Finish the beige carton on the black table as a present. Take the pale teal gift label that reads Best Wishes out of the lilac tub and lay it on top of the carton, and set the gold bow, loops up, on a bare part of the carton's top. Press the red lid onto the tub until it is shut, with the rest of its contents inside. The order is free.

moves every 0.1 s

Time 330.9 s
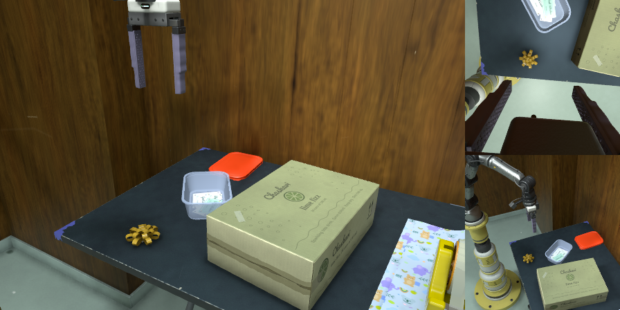C523 R465537413500600500587500450080e394460402

hold
R503508505500504500500
R507521512500509500500
R511532518500516500500
R513538522500522500500
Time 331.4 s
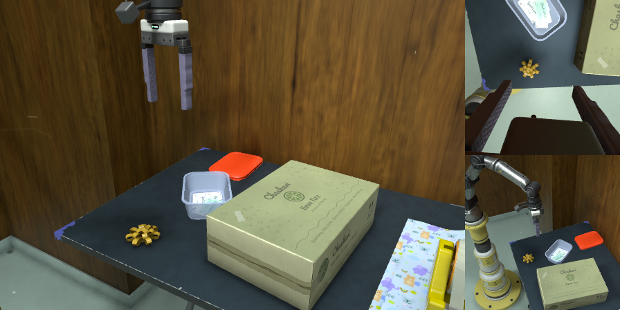C523 R469547419500600500576500435080e399463405

R514539523500526500500
R513537522500527500500
R512535520500527500500
R511533520500527499500
R511532519500527499500
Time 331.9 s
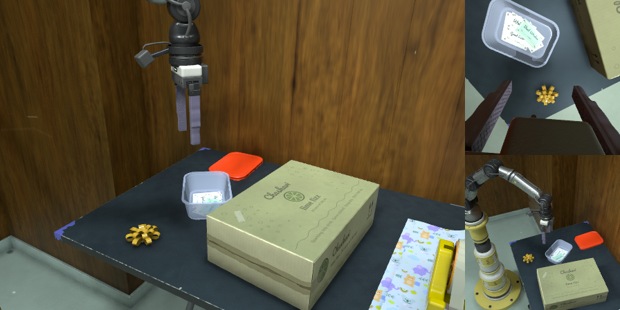C523 R476566430500600499535499406080e410474412

R511532519501527500500
R512533519501527500500
R512534520500527499500
R511537519500527499500
R511541517500526500500
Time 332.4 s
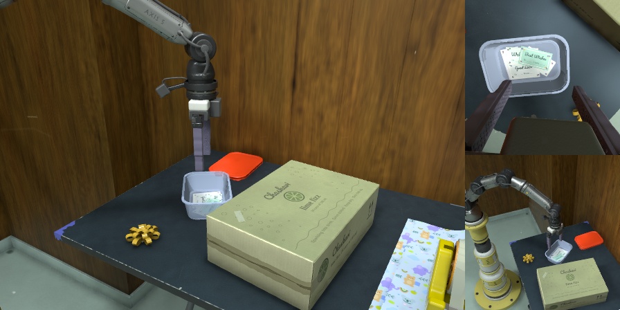C523 R482586441500600500484500401080e420487419

R508541513500522500500
R505537508500517499500
R502525504501510499500
R500511501501504500500
hold
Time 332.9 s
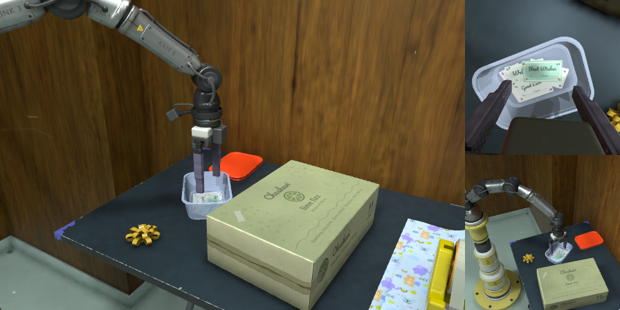C523 R484600444500600500463500407080e426498423

hold
R500501500500499500500
R502508499500496500500
R504516498500493500500
R503522499500493500500
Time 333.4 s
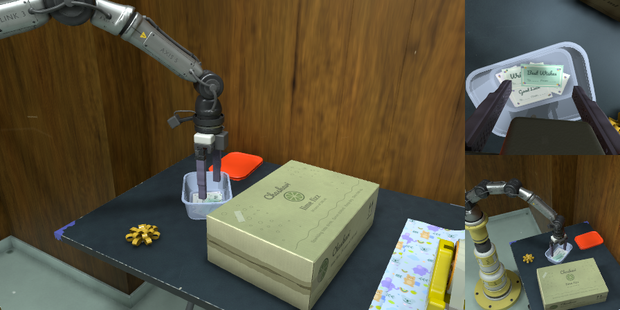C523 R485604443500600500470500405080e427500423

R501524500500495500500
R500523500500497500500
R500519500
R500515500
R500511500
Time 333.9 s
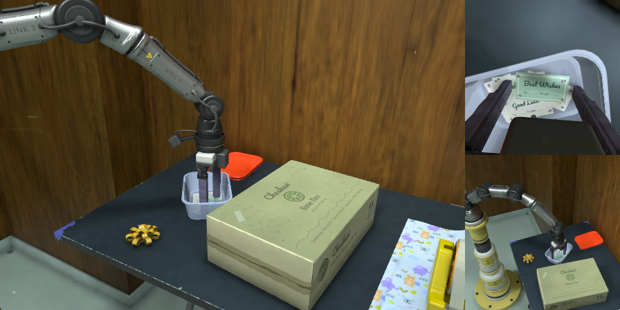C523 R485615443500600500473500404080e430508424

R500506500
hold
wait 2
R499504499500500500466
hold
hold
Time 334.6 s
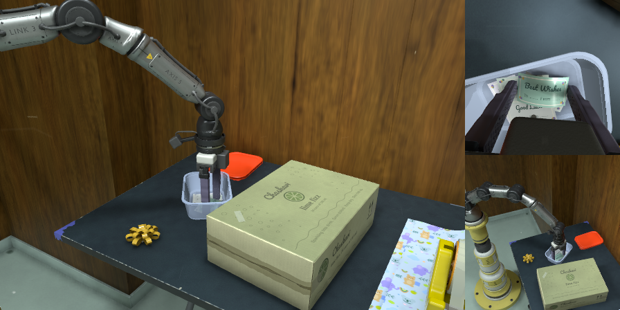C523 R485615443500600500473500404059e430508424

hold
hold
hold
R498500500
R498494500
R499485500
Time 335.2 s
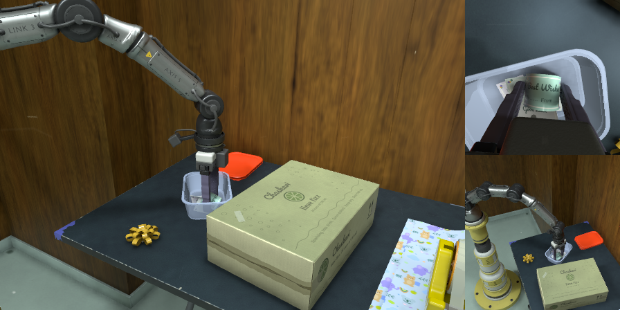C523 R485613443500600500473500404046e430507424

R500476500
R500471500
R500469500
R500476500
R500489500
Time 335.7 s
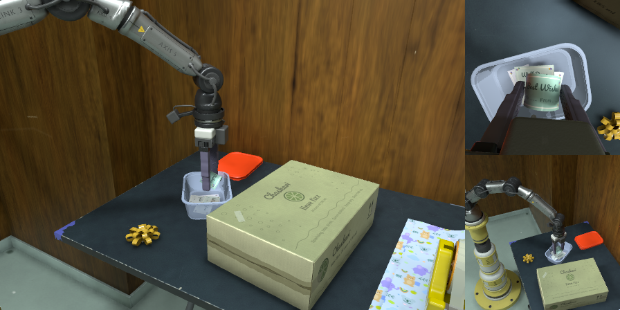C523 R485599443500600500473500404046e426498423

hold
hold
R505489493500502500500
R511479485500504500500
R517477477500506500500
R520482471500508500500
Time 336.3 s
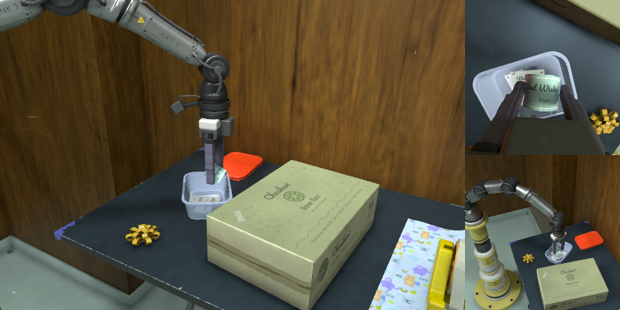C523 R489592437500600500468500405046e427496419

R523484467500509499500
R524485466500509499500
R525485467500510500500
R524487467500510500500
R523488466499510499500
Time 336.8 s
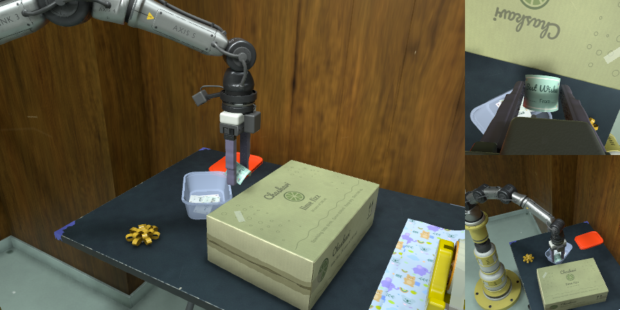C523 R502584419501600501451501413046e432501408

R523491466499509499500
R521502471500508500500
R517513477500506500500
R510518487500504499500
R504517495500503499500
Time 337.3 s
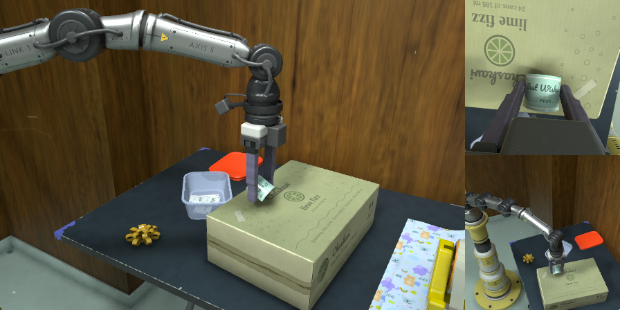C523 R511586405502600500440501420046e439513401

R501510499
R500504500
hold
hold
R500500500500500500533
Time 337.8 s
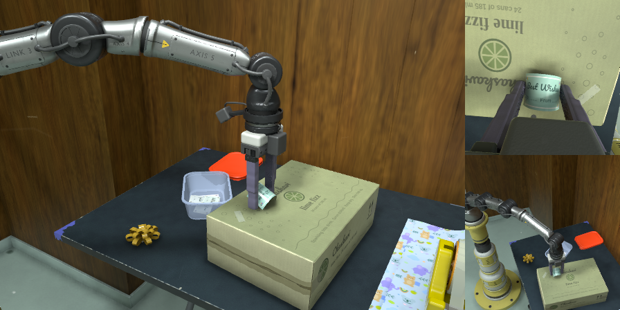C523 R512589405502600500439501421046e439514401

hold
hold
hold
hold
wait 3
R494487501
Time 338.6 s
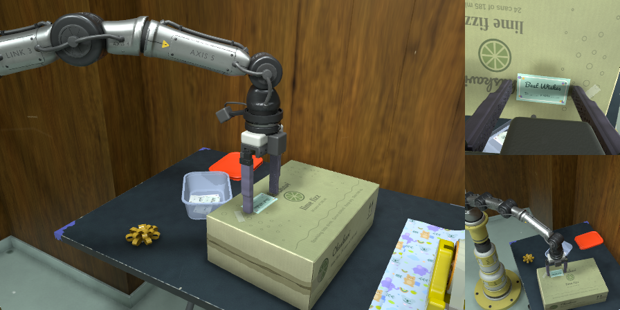C523 R512589405502600500439501421079e439514401

R486477502
R472483503
R458498504
R451506505500495500500
R449512505499490499500
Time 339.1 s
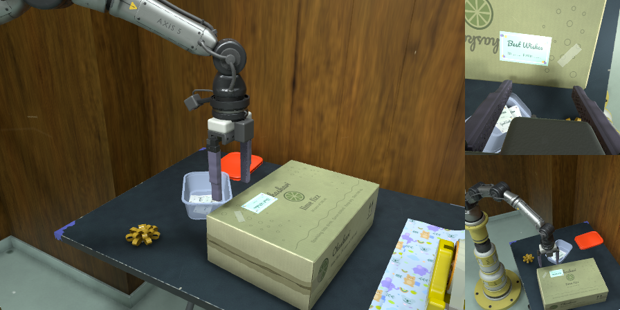C523 R495584407503600500441502419079e427491402

R448515505498484498500
R448515505498479497500
R449515505498476497500
R449515505498476497500
R451517505498478497500
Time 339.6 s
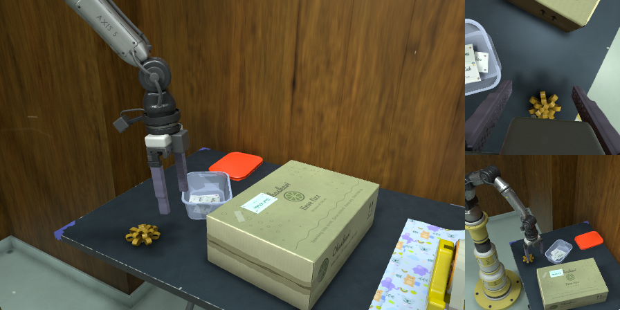C523 R466592410509600499476501403079e411477404

R455520505499482497500
R466525504500489498500
R479527502500496500500
R490519501
hold
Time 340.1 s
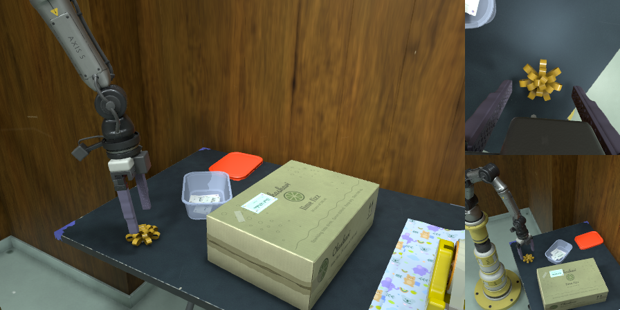C523 R451604412512599499494500400079e408478406

R500501500
R500500500
hold
R501506500500501500500
R502514500
R501518500500501500500
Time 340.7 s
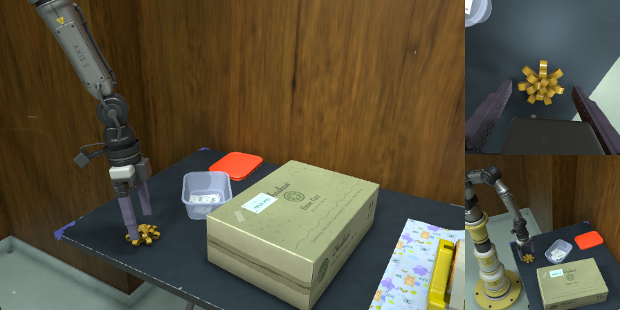C523 R451609412512599499493500400079e410481406

R501517500500501500497
R500514500
R500511500500500500496
R500507500
R500502500500500500497
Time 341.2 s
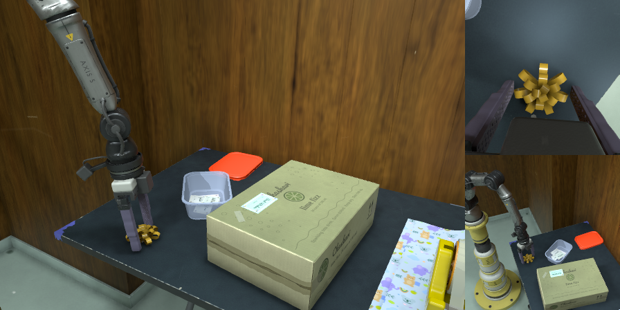C523 R451615412512599499492500400071e414486407

R500500500
R500500500500500500497
R500500500
R500500500500500500497
hold
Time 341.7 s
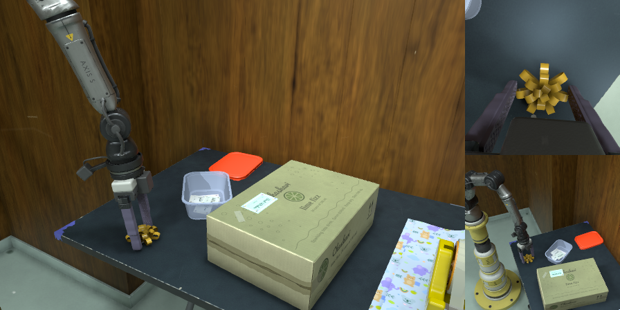C523 R451615412512599499493500400066e414486407

hold
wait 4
R500500500500500500497
R500500500500500500496
R500500500500500500509
R500500500500500500497
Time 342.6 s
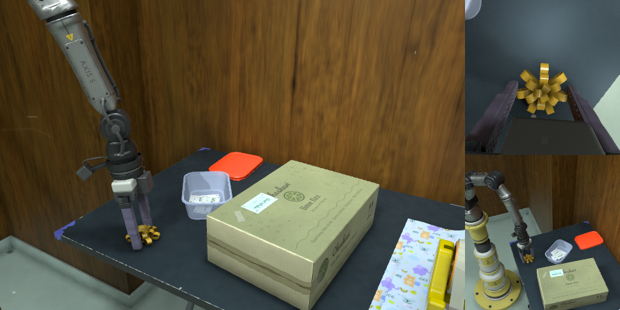C523 R451615412512599499493500400064e414486407

hold
hold
R500500500500500500496
R500500500500500500509
R500500500500500500497
R500500500500500500496
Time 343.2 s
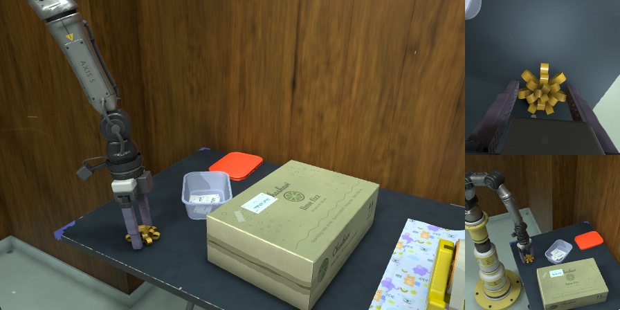C523 R451615412512599499493500400061e414486407

R500500500500500500509
R500500500500500500497
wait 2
R500500500500500500496
R500500500500500500509
R500500500500500500497
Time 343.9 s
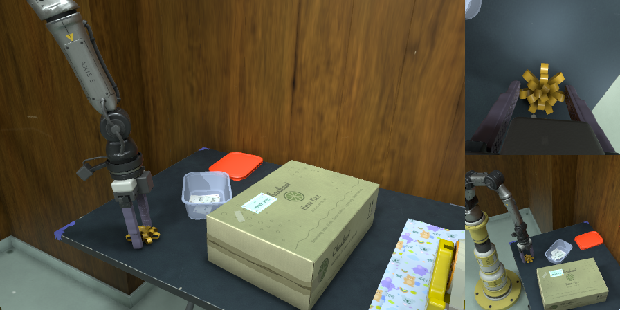C523 R451615412512599499493500400057e414486407

R500500500500500500496
R500500500500500500509
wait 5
R500494500
R500486500
R500478500
R500474500
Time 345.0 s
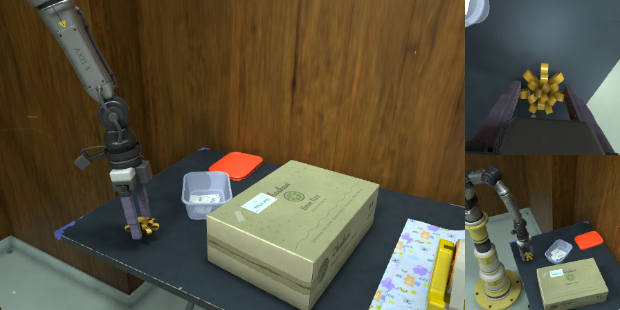C523 R451607412512599499493500400056e411482406

R500482500
hold
hold
hold
R503485501500500499500
R509470502500499499500
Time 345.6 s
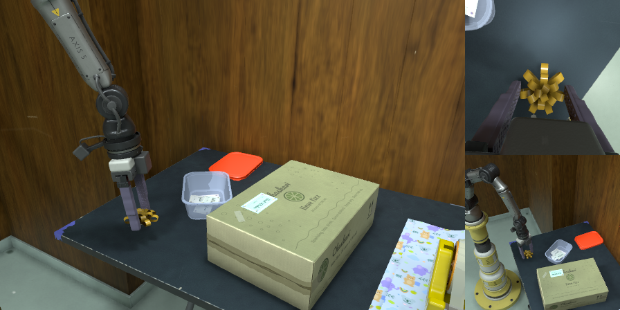C523 R452602412513599499493500400056e407477406

R522467504500497499500
R535473505500496498500
R545481507500496498500
R549488508500496498500
R550492508500496497500
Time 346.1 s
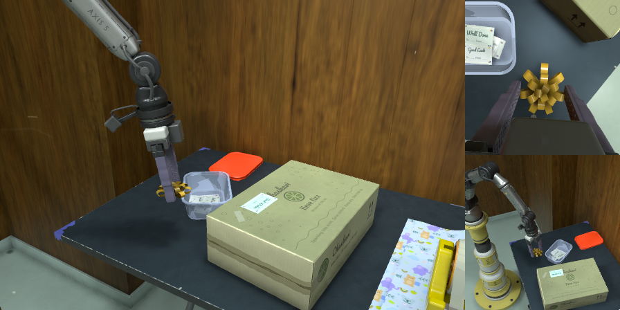C523 R471589415515599500499500400056e410476406

R550493508500495497500
R550493508500495497500
R551492509500495497500
R551492509500496497500
R550493509500496497500
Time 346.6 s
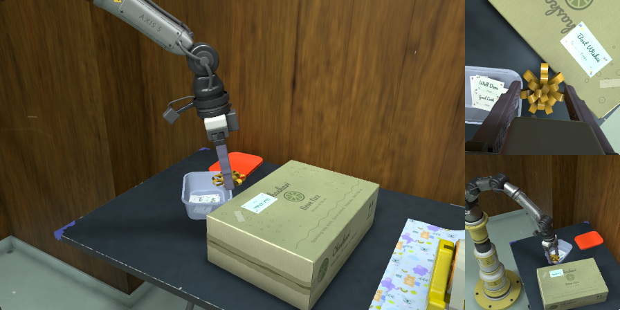C523 R499585419519598501508500400056e423488408

R549494508501496497500
R548495508501496497500
R543501507500497497500
R534507506500498498500
R521512504500498499500
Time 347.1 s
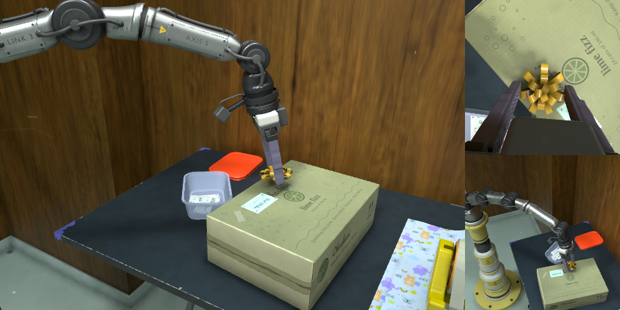C523 R522584423523597503514500401056e437511410

R510514501500499499500
R504510500
R501503500500500499524
hold
hold
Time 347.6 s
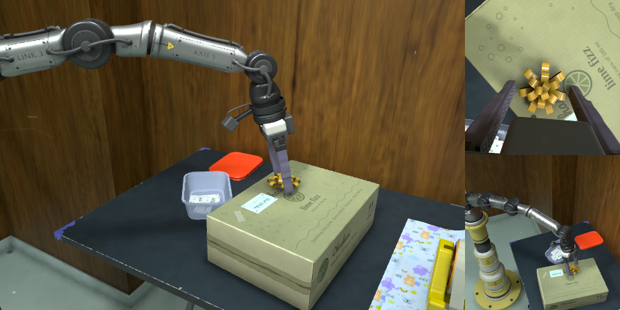C523 R525588423524597504515500401077e439516410

hold
R500500500
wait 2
R500491500
R500481501
R499469506501497499500
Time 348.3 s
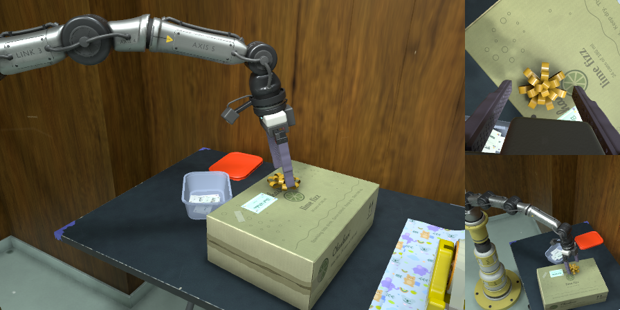C523 R525583424524597504516500401080e438515410

R496466513501493499500
R492478528502490498500
R488496542502487497500
R487508548503486496500
R487514549503485496465
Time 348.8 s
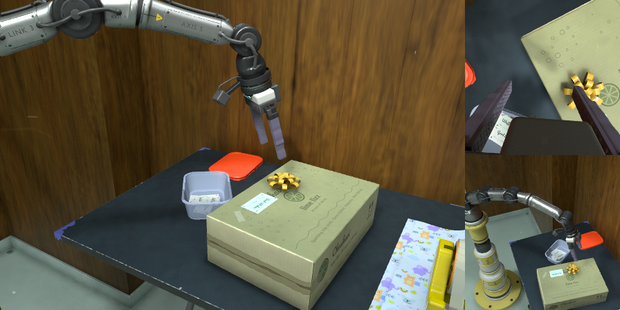C523 R520577443528595514537502407078e433505416

R487518549503483496500
R487518549503482496500
R486518548504483496500
R486518548504483495500
R486518548503482495500
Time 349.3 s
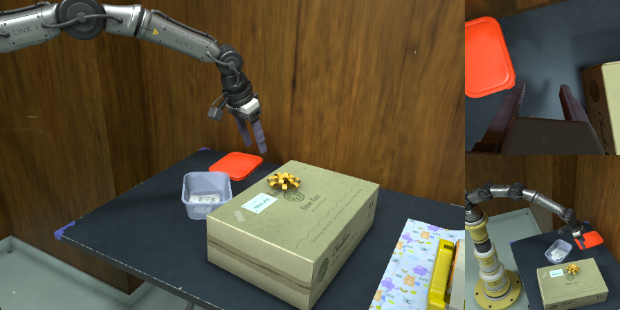C523 R512587470529591528566503425045e430507426

R486517549503483496500
R486518548503484496500
R486518547503485496500
R487520545503486497500
R488523540503488497500
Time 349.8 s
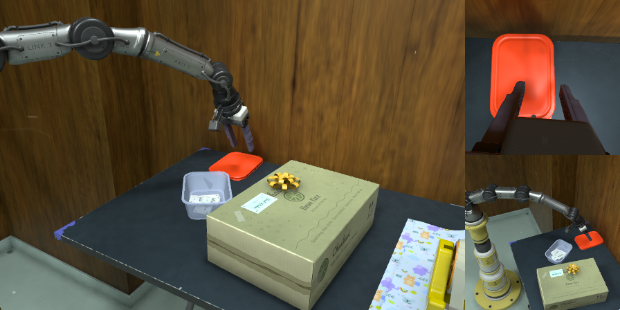C523 R505598496525588541585501447045e429517437

R491526528502491498500
R495526516502494499500
R498516507
hold
R501500500
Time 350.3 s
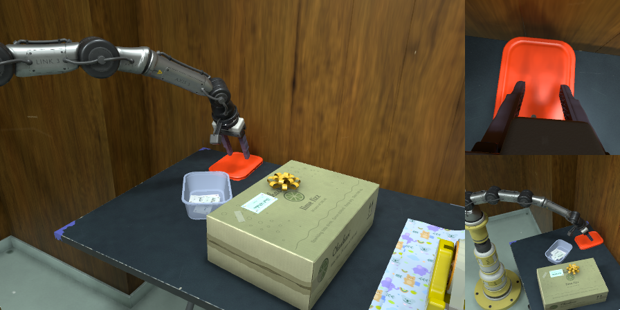C523 R503606502523587544588500453045e429526441

hold
R500502500
R500509500
R500517500
R500517500
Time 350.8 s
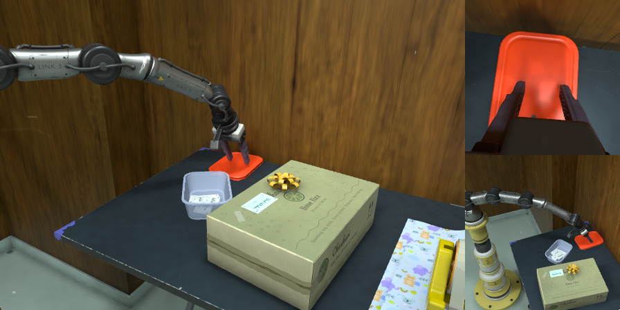C523 R503611502523587544588500453045e430530441

R499513500
R492508498
R483507496
R475507493497500502500
R469508491494500503500
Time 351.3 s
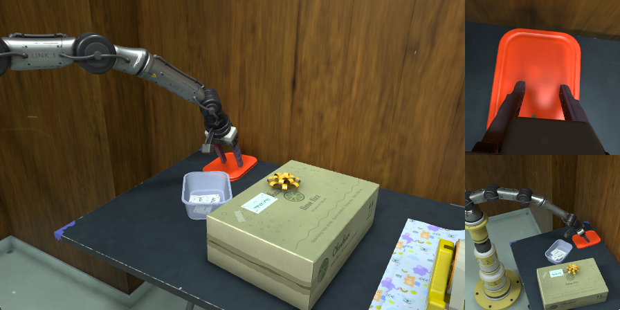C523 R497612501524587543588500453045e427524441

R465508491491500505500
R462508491488500507500
R462508490486501509500
R462507489485501509500
R462507489484501509500
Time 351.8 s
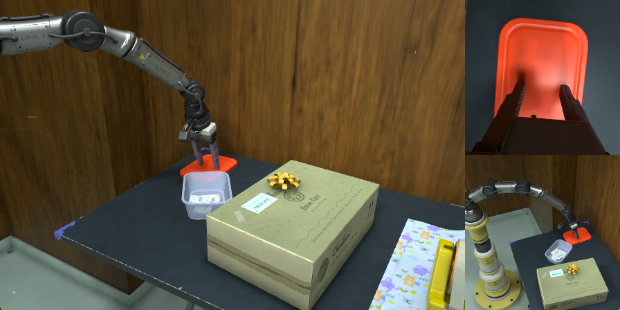C523 R479613497513596523587500451045e421514446

R462507490485501509500
R463506489486501508500
R463506489487501507500
R464506490490501506500
R466506490493501504500
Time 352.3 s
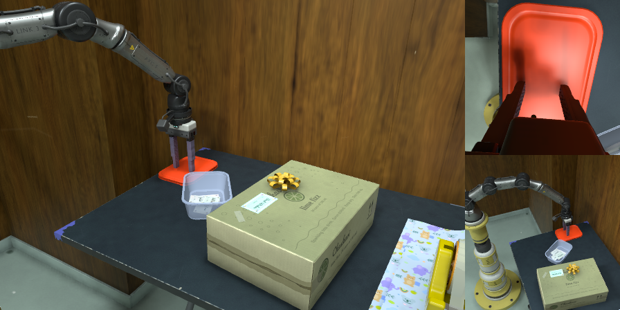C523 R461613492502600503586500450045e415510451

R468505490
R471505491498500502500
R476506493
R480505494
R487505495
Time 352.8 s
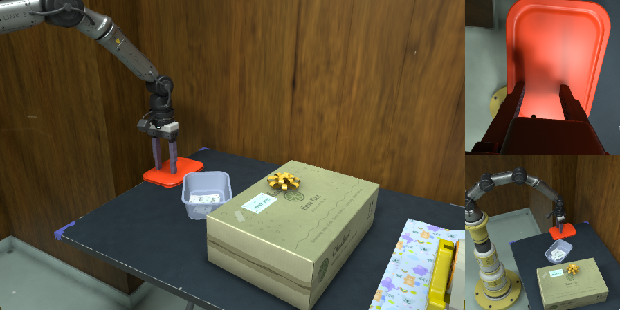C523 R450613490501600501586500450045e410503451

hold
R496505497
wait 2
R497499498
R496493499499500500497
R491488509498500497500
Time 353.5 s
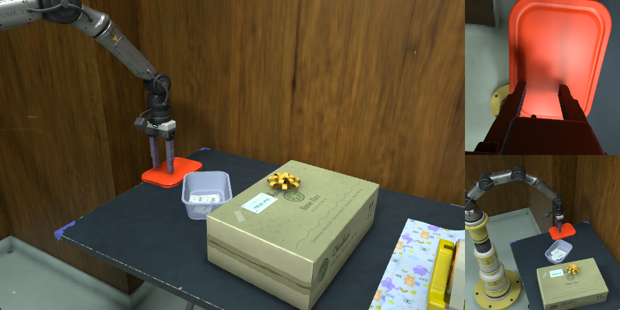C523 R448611490501600500586499450042e409502451

R485489517497500494500
R488494515493500488500
R494497509489500481500
R497499506487500478500
R499498505487500478500
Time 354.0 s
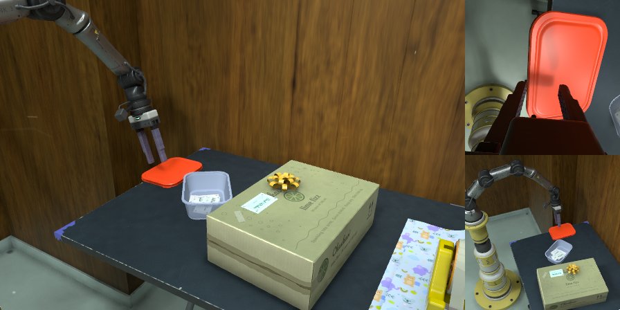C523 R443609496530594482581465453042e396501461

R500498505487499477500
R500497505487499477500
R499497505488500477500
R498499505488500478500
R497504506490500481500e483532522
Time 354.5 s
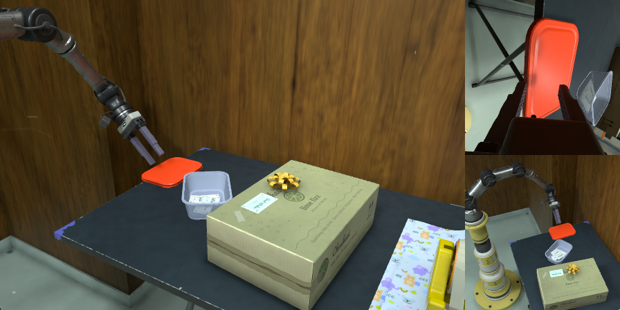C523 R443608499564567463558426467042e384513473

R496508506492500485500e487531519
R497507504495500491500
hold
hold
hold
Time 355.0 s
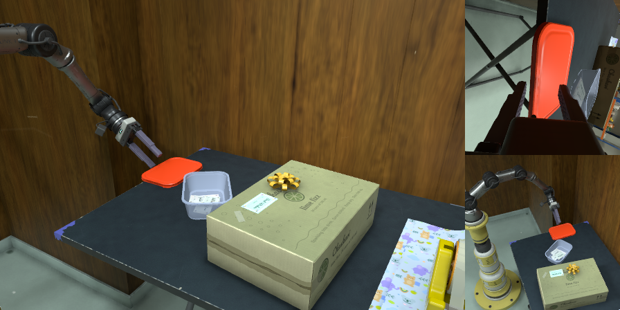C523 R442610500571557459549418472042e380522478

R506506495
R512510492500499500500
R513512491
R512509493
R509501495
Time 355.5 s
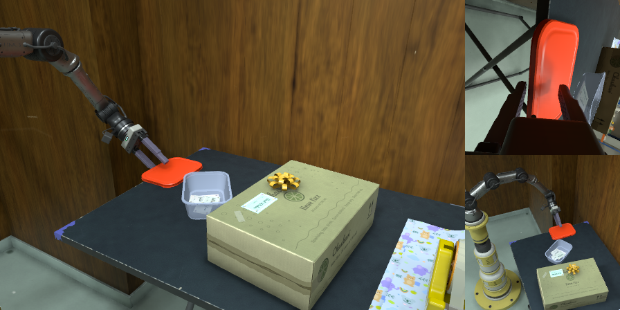C523 R447615496572557460550418472042e384525477

R505493497
R502486499
R502482499500500500492
R502481499
R502483498500500500481
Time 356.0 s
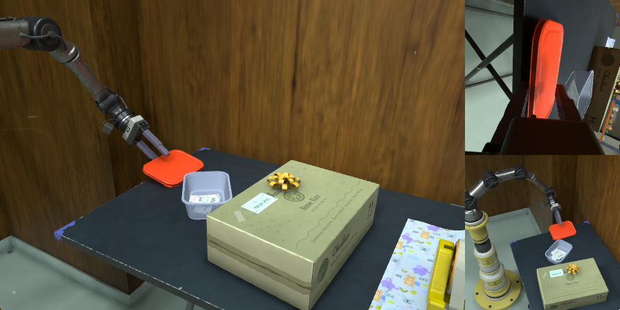C523 R449606496572557460550418472027e384518475

R503485498
R504488498500500500492
R504490498
R504491498500500500486
R503494498
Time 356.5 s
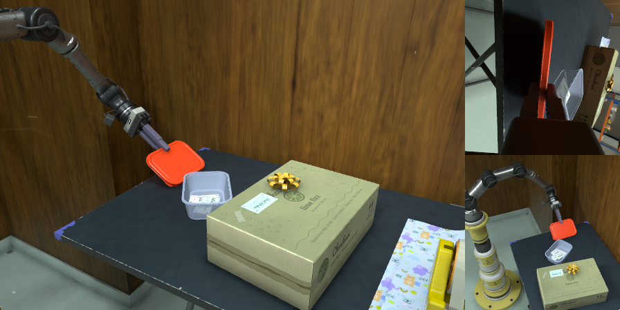C523 R451600494572557460550418472008e385513473

hold
R500500500
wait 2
R500487500500499499500
R502473499499496497500
R506464494498489492500
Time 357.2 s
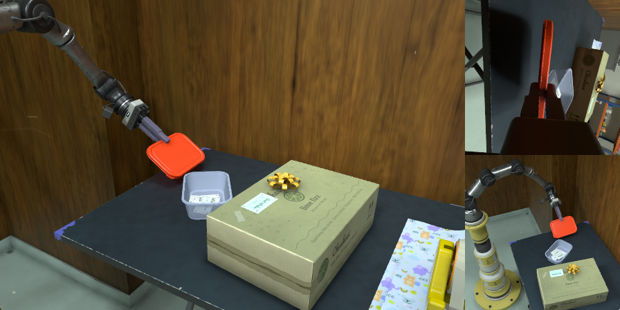C523 R452592494576554463548416475008e384508471

R510464487497483487500
R513472481497481485500
R515484475496480485500
R515495472496480485500
R515501471497480485500
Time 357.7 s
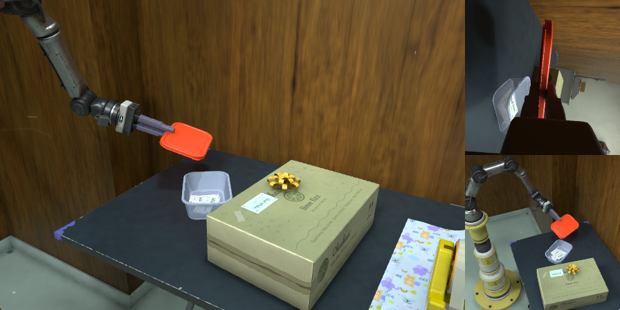C523 R459582481596528493528404496008e384498460

R517505466497483487500
R518507460498488491500
R519509457499493495500
R519510455500498498500
R518511456
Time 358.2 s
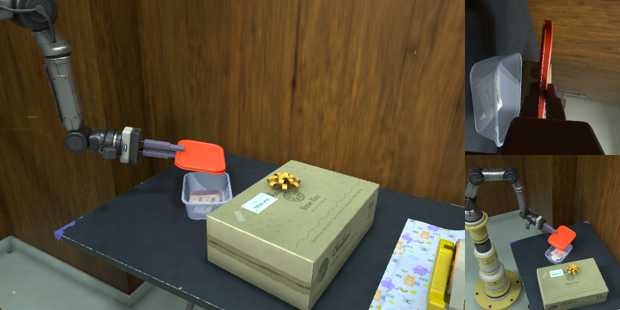C523 R469587458598517507517401501008e398504446

R516513461
R511517471
R507518482
R504512491
hold
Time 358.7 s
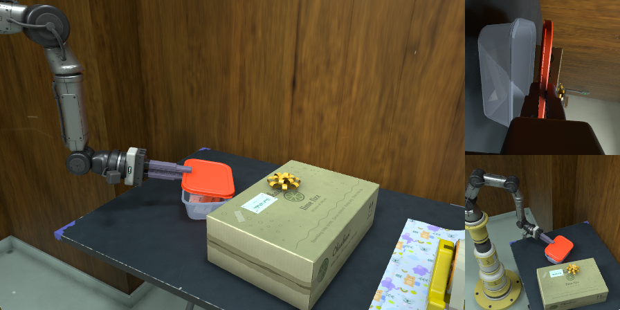C523 R473594446598517507517401501008e407511438

hold
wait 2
R500504501
R500508502
R500509501500499500500
R500508500
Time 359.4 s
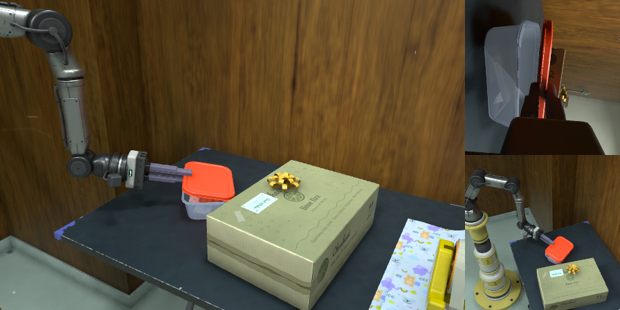C523 R474597447598517507517401502008e408514439

R497504499
R494501499
R495500500
R498500500500500500510
R500500500500500500508
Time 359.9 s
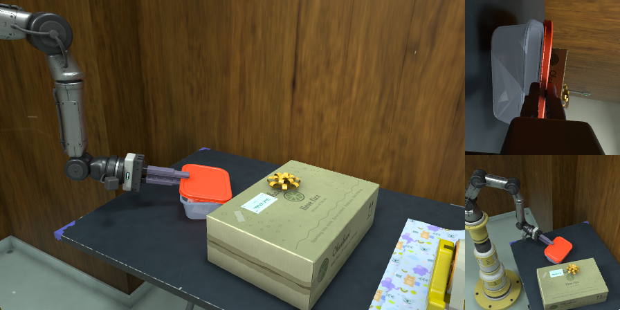C523 R472598447598517508517401502014e407515440

hold
hold
hold
hold
R498499500500500504500
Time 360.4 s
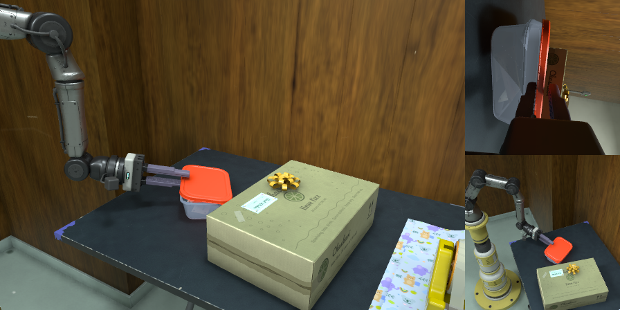C523 R472598447598517508517401502016e407515439

R496498500500500508500
R496498500499500508500
R496500500499500507500
R495501499500500505500
R495501499500500503500
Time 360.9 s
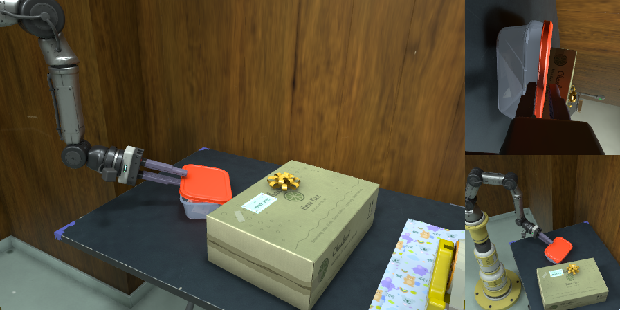C523 R470598447595529508529404502016e405507438

R495501500
R495500500
R495500500
R495500500
R494500499
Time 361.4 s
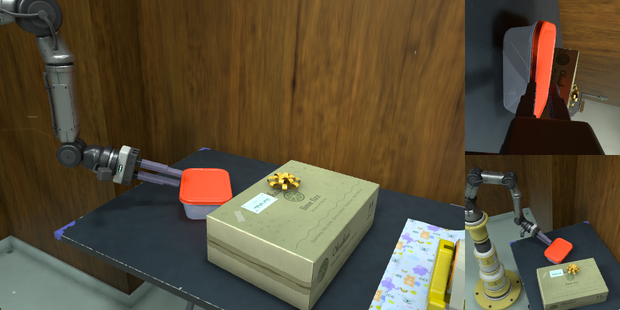C523 R467598447595530508530405502016e404506439

R494500499
R496500500
hold
hold
hold
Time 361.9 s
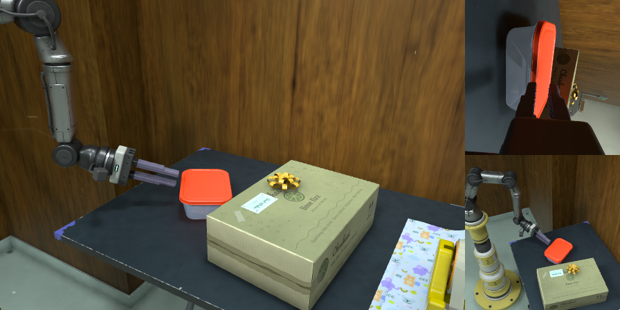C523 R465598446595530508530405502016e403506439

R501494500505508505500
R502489499510516510500
R504489500512519512500
R506493500513519512500
R507496501513519511500
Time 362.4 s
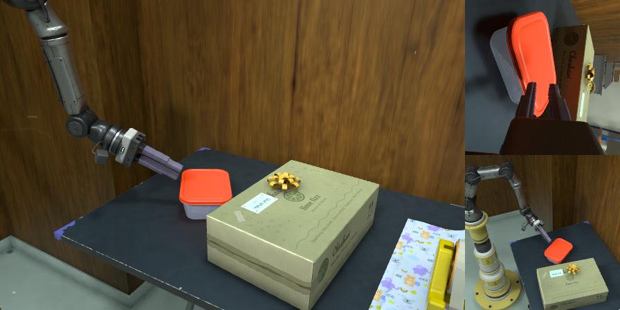C523 R467594446587548488543414473016e398495440

R508498501512519511500
R508500500512518512500
R508501499513518512500
R508501500513519511500
R507501500512519511500
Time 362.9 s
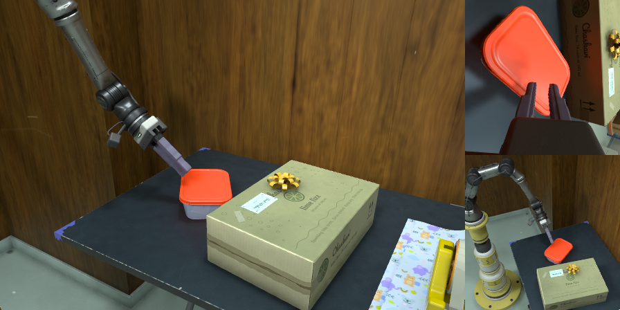C523 R471594447567569475544435438016e401487439

R507502500512519512500
R507503500513519512500
R507503500513518511500
R507503500512518511500
R506503500512519512500
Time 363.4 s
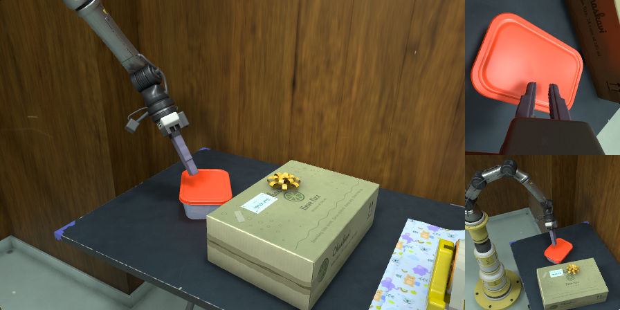C523 R476595447541587474529461413016e409486436

R506503500513519512500
R507503500513519511500
R507504500512519511500
R507505501513518512500
R507506501513518512500
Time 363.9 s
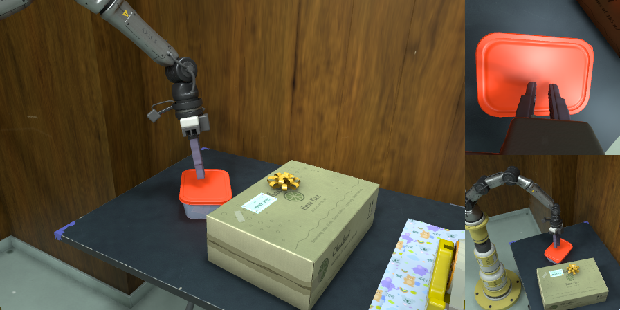C523 R480597447513598488501487401016e418490430

R507508500513519511500
R506510500512518510500
R503511500507511507500
R500511501
R499510500
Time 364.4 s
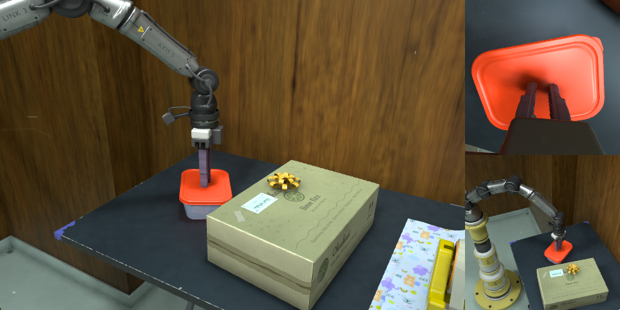C523 R482602447500600500481500402016e426497425

R499509499
R498510499
R498512499500500500500
R497514499
R497516499
hold
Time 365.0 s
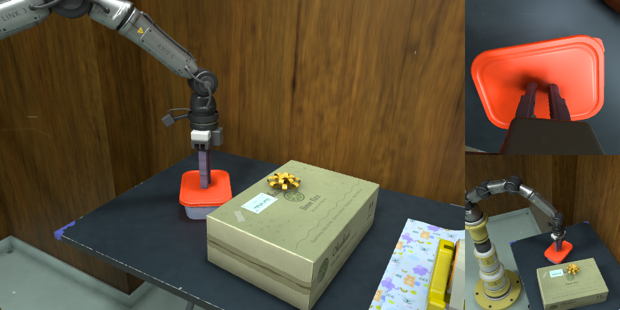C523 R482602447501600500481500402016e426498425

hold
R497498499
R497478499500500501540
R496457498500500499540
R491448496500500499540
R481451493500500500540
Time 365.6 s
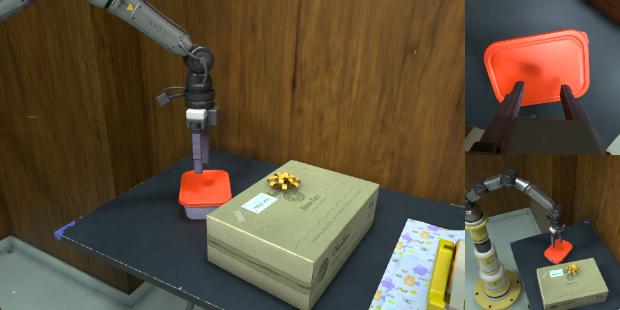C523 R479587446500600500481500402054e420487423

R472457489
R468465487
R470474488
R481486493
R493495498
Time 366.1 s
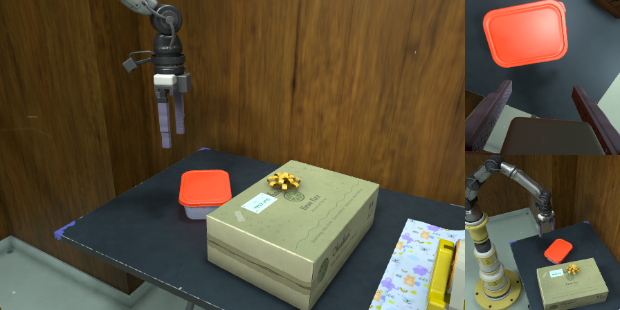C523 R465570440501600500481500402080e406471418

hold
R501500500
hold
hold
hold
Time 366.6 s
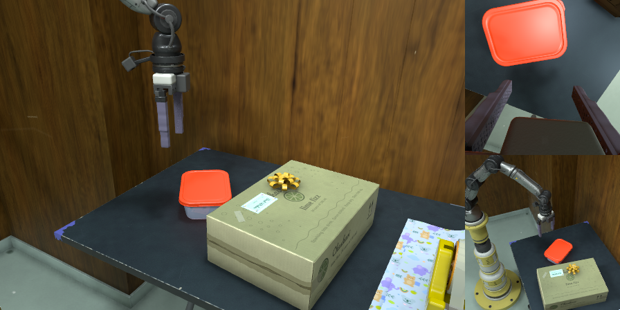C523 R465570440500600500481500402080e406471418

hold
hold
hold
hold
hold
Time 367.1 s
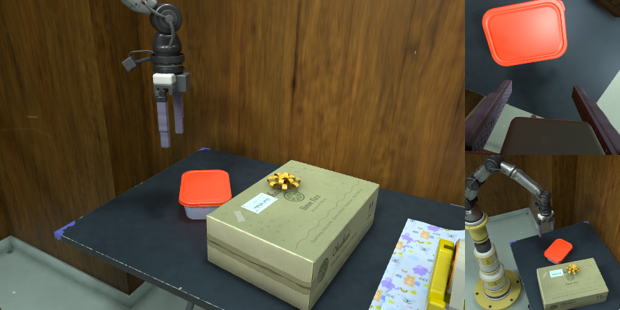C523 R465570440500600500481500402080e406471418

done
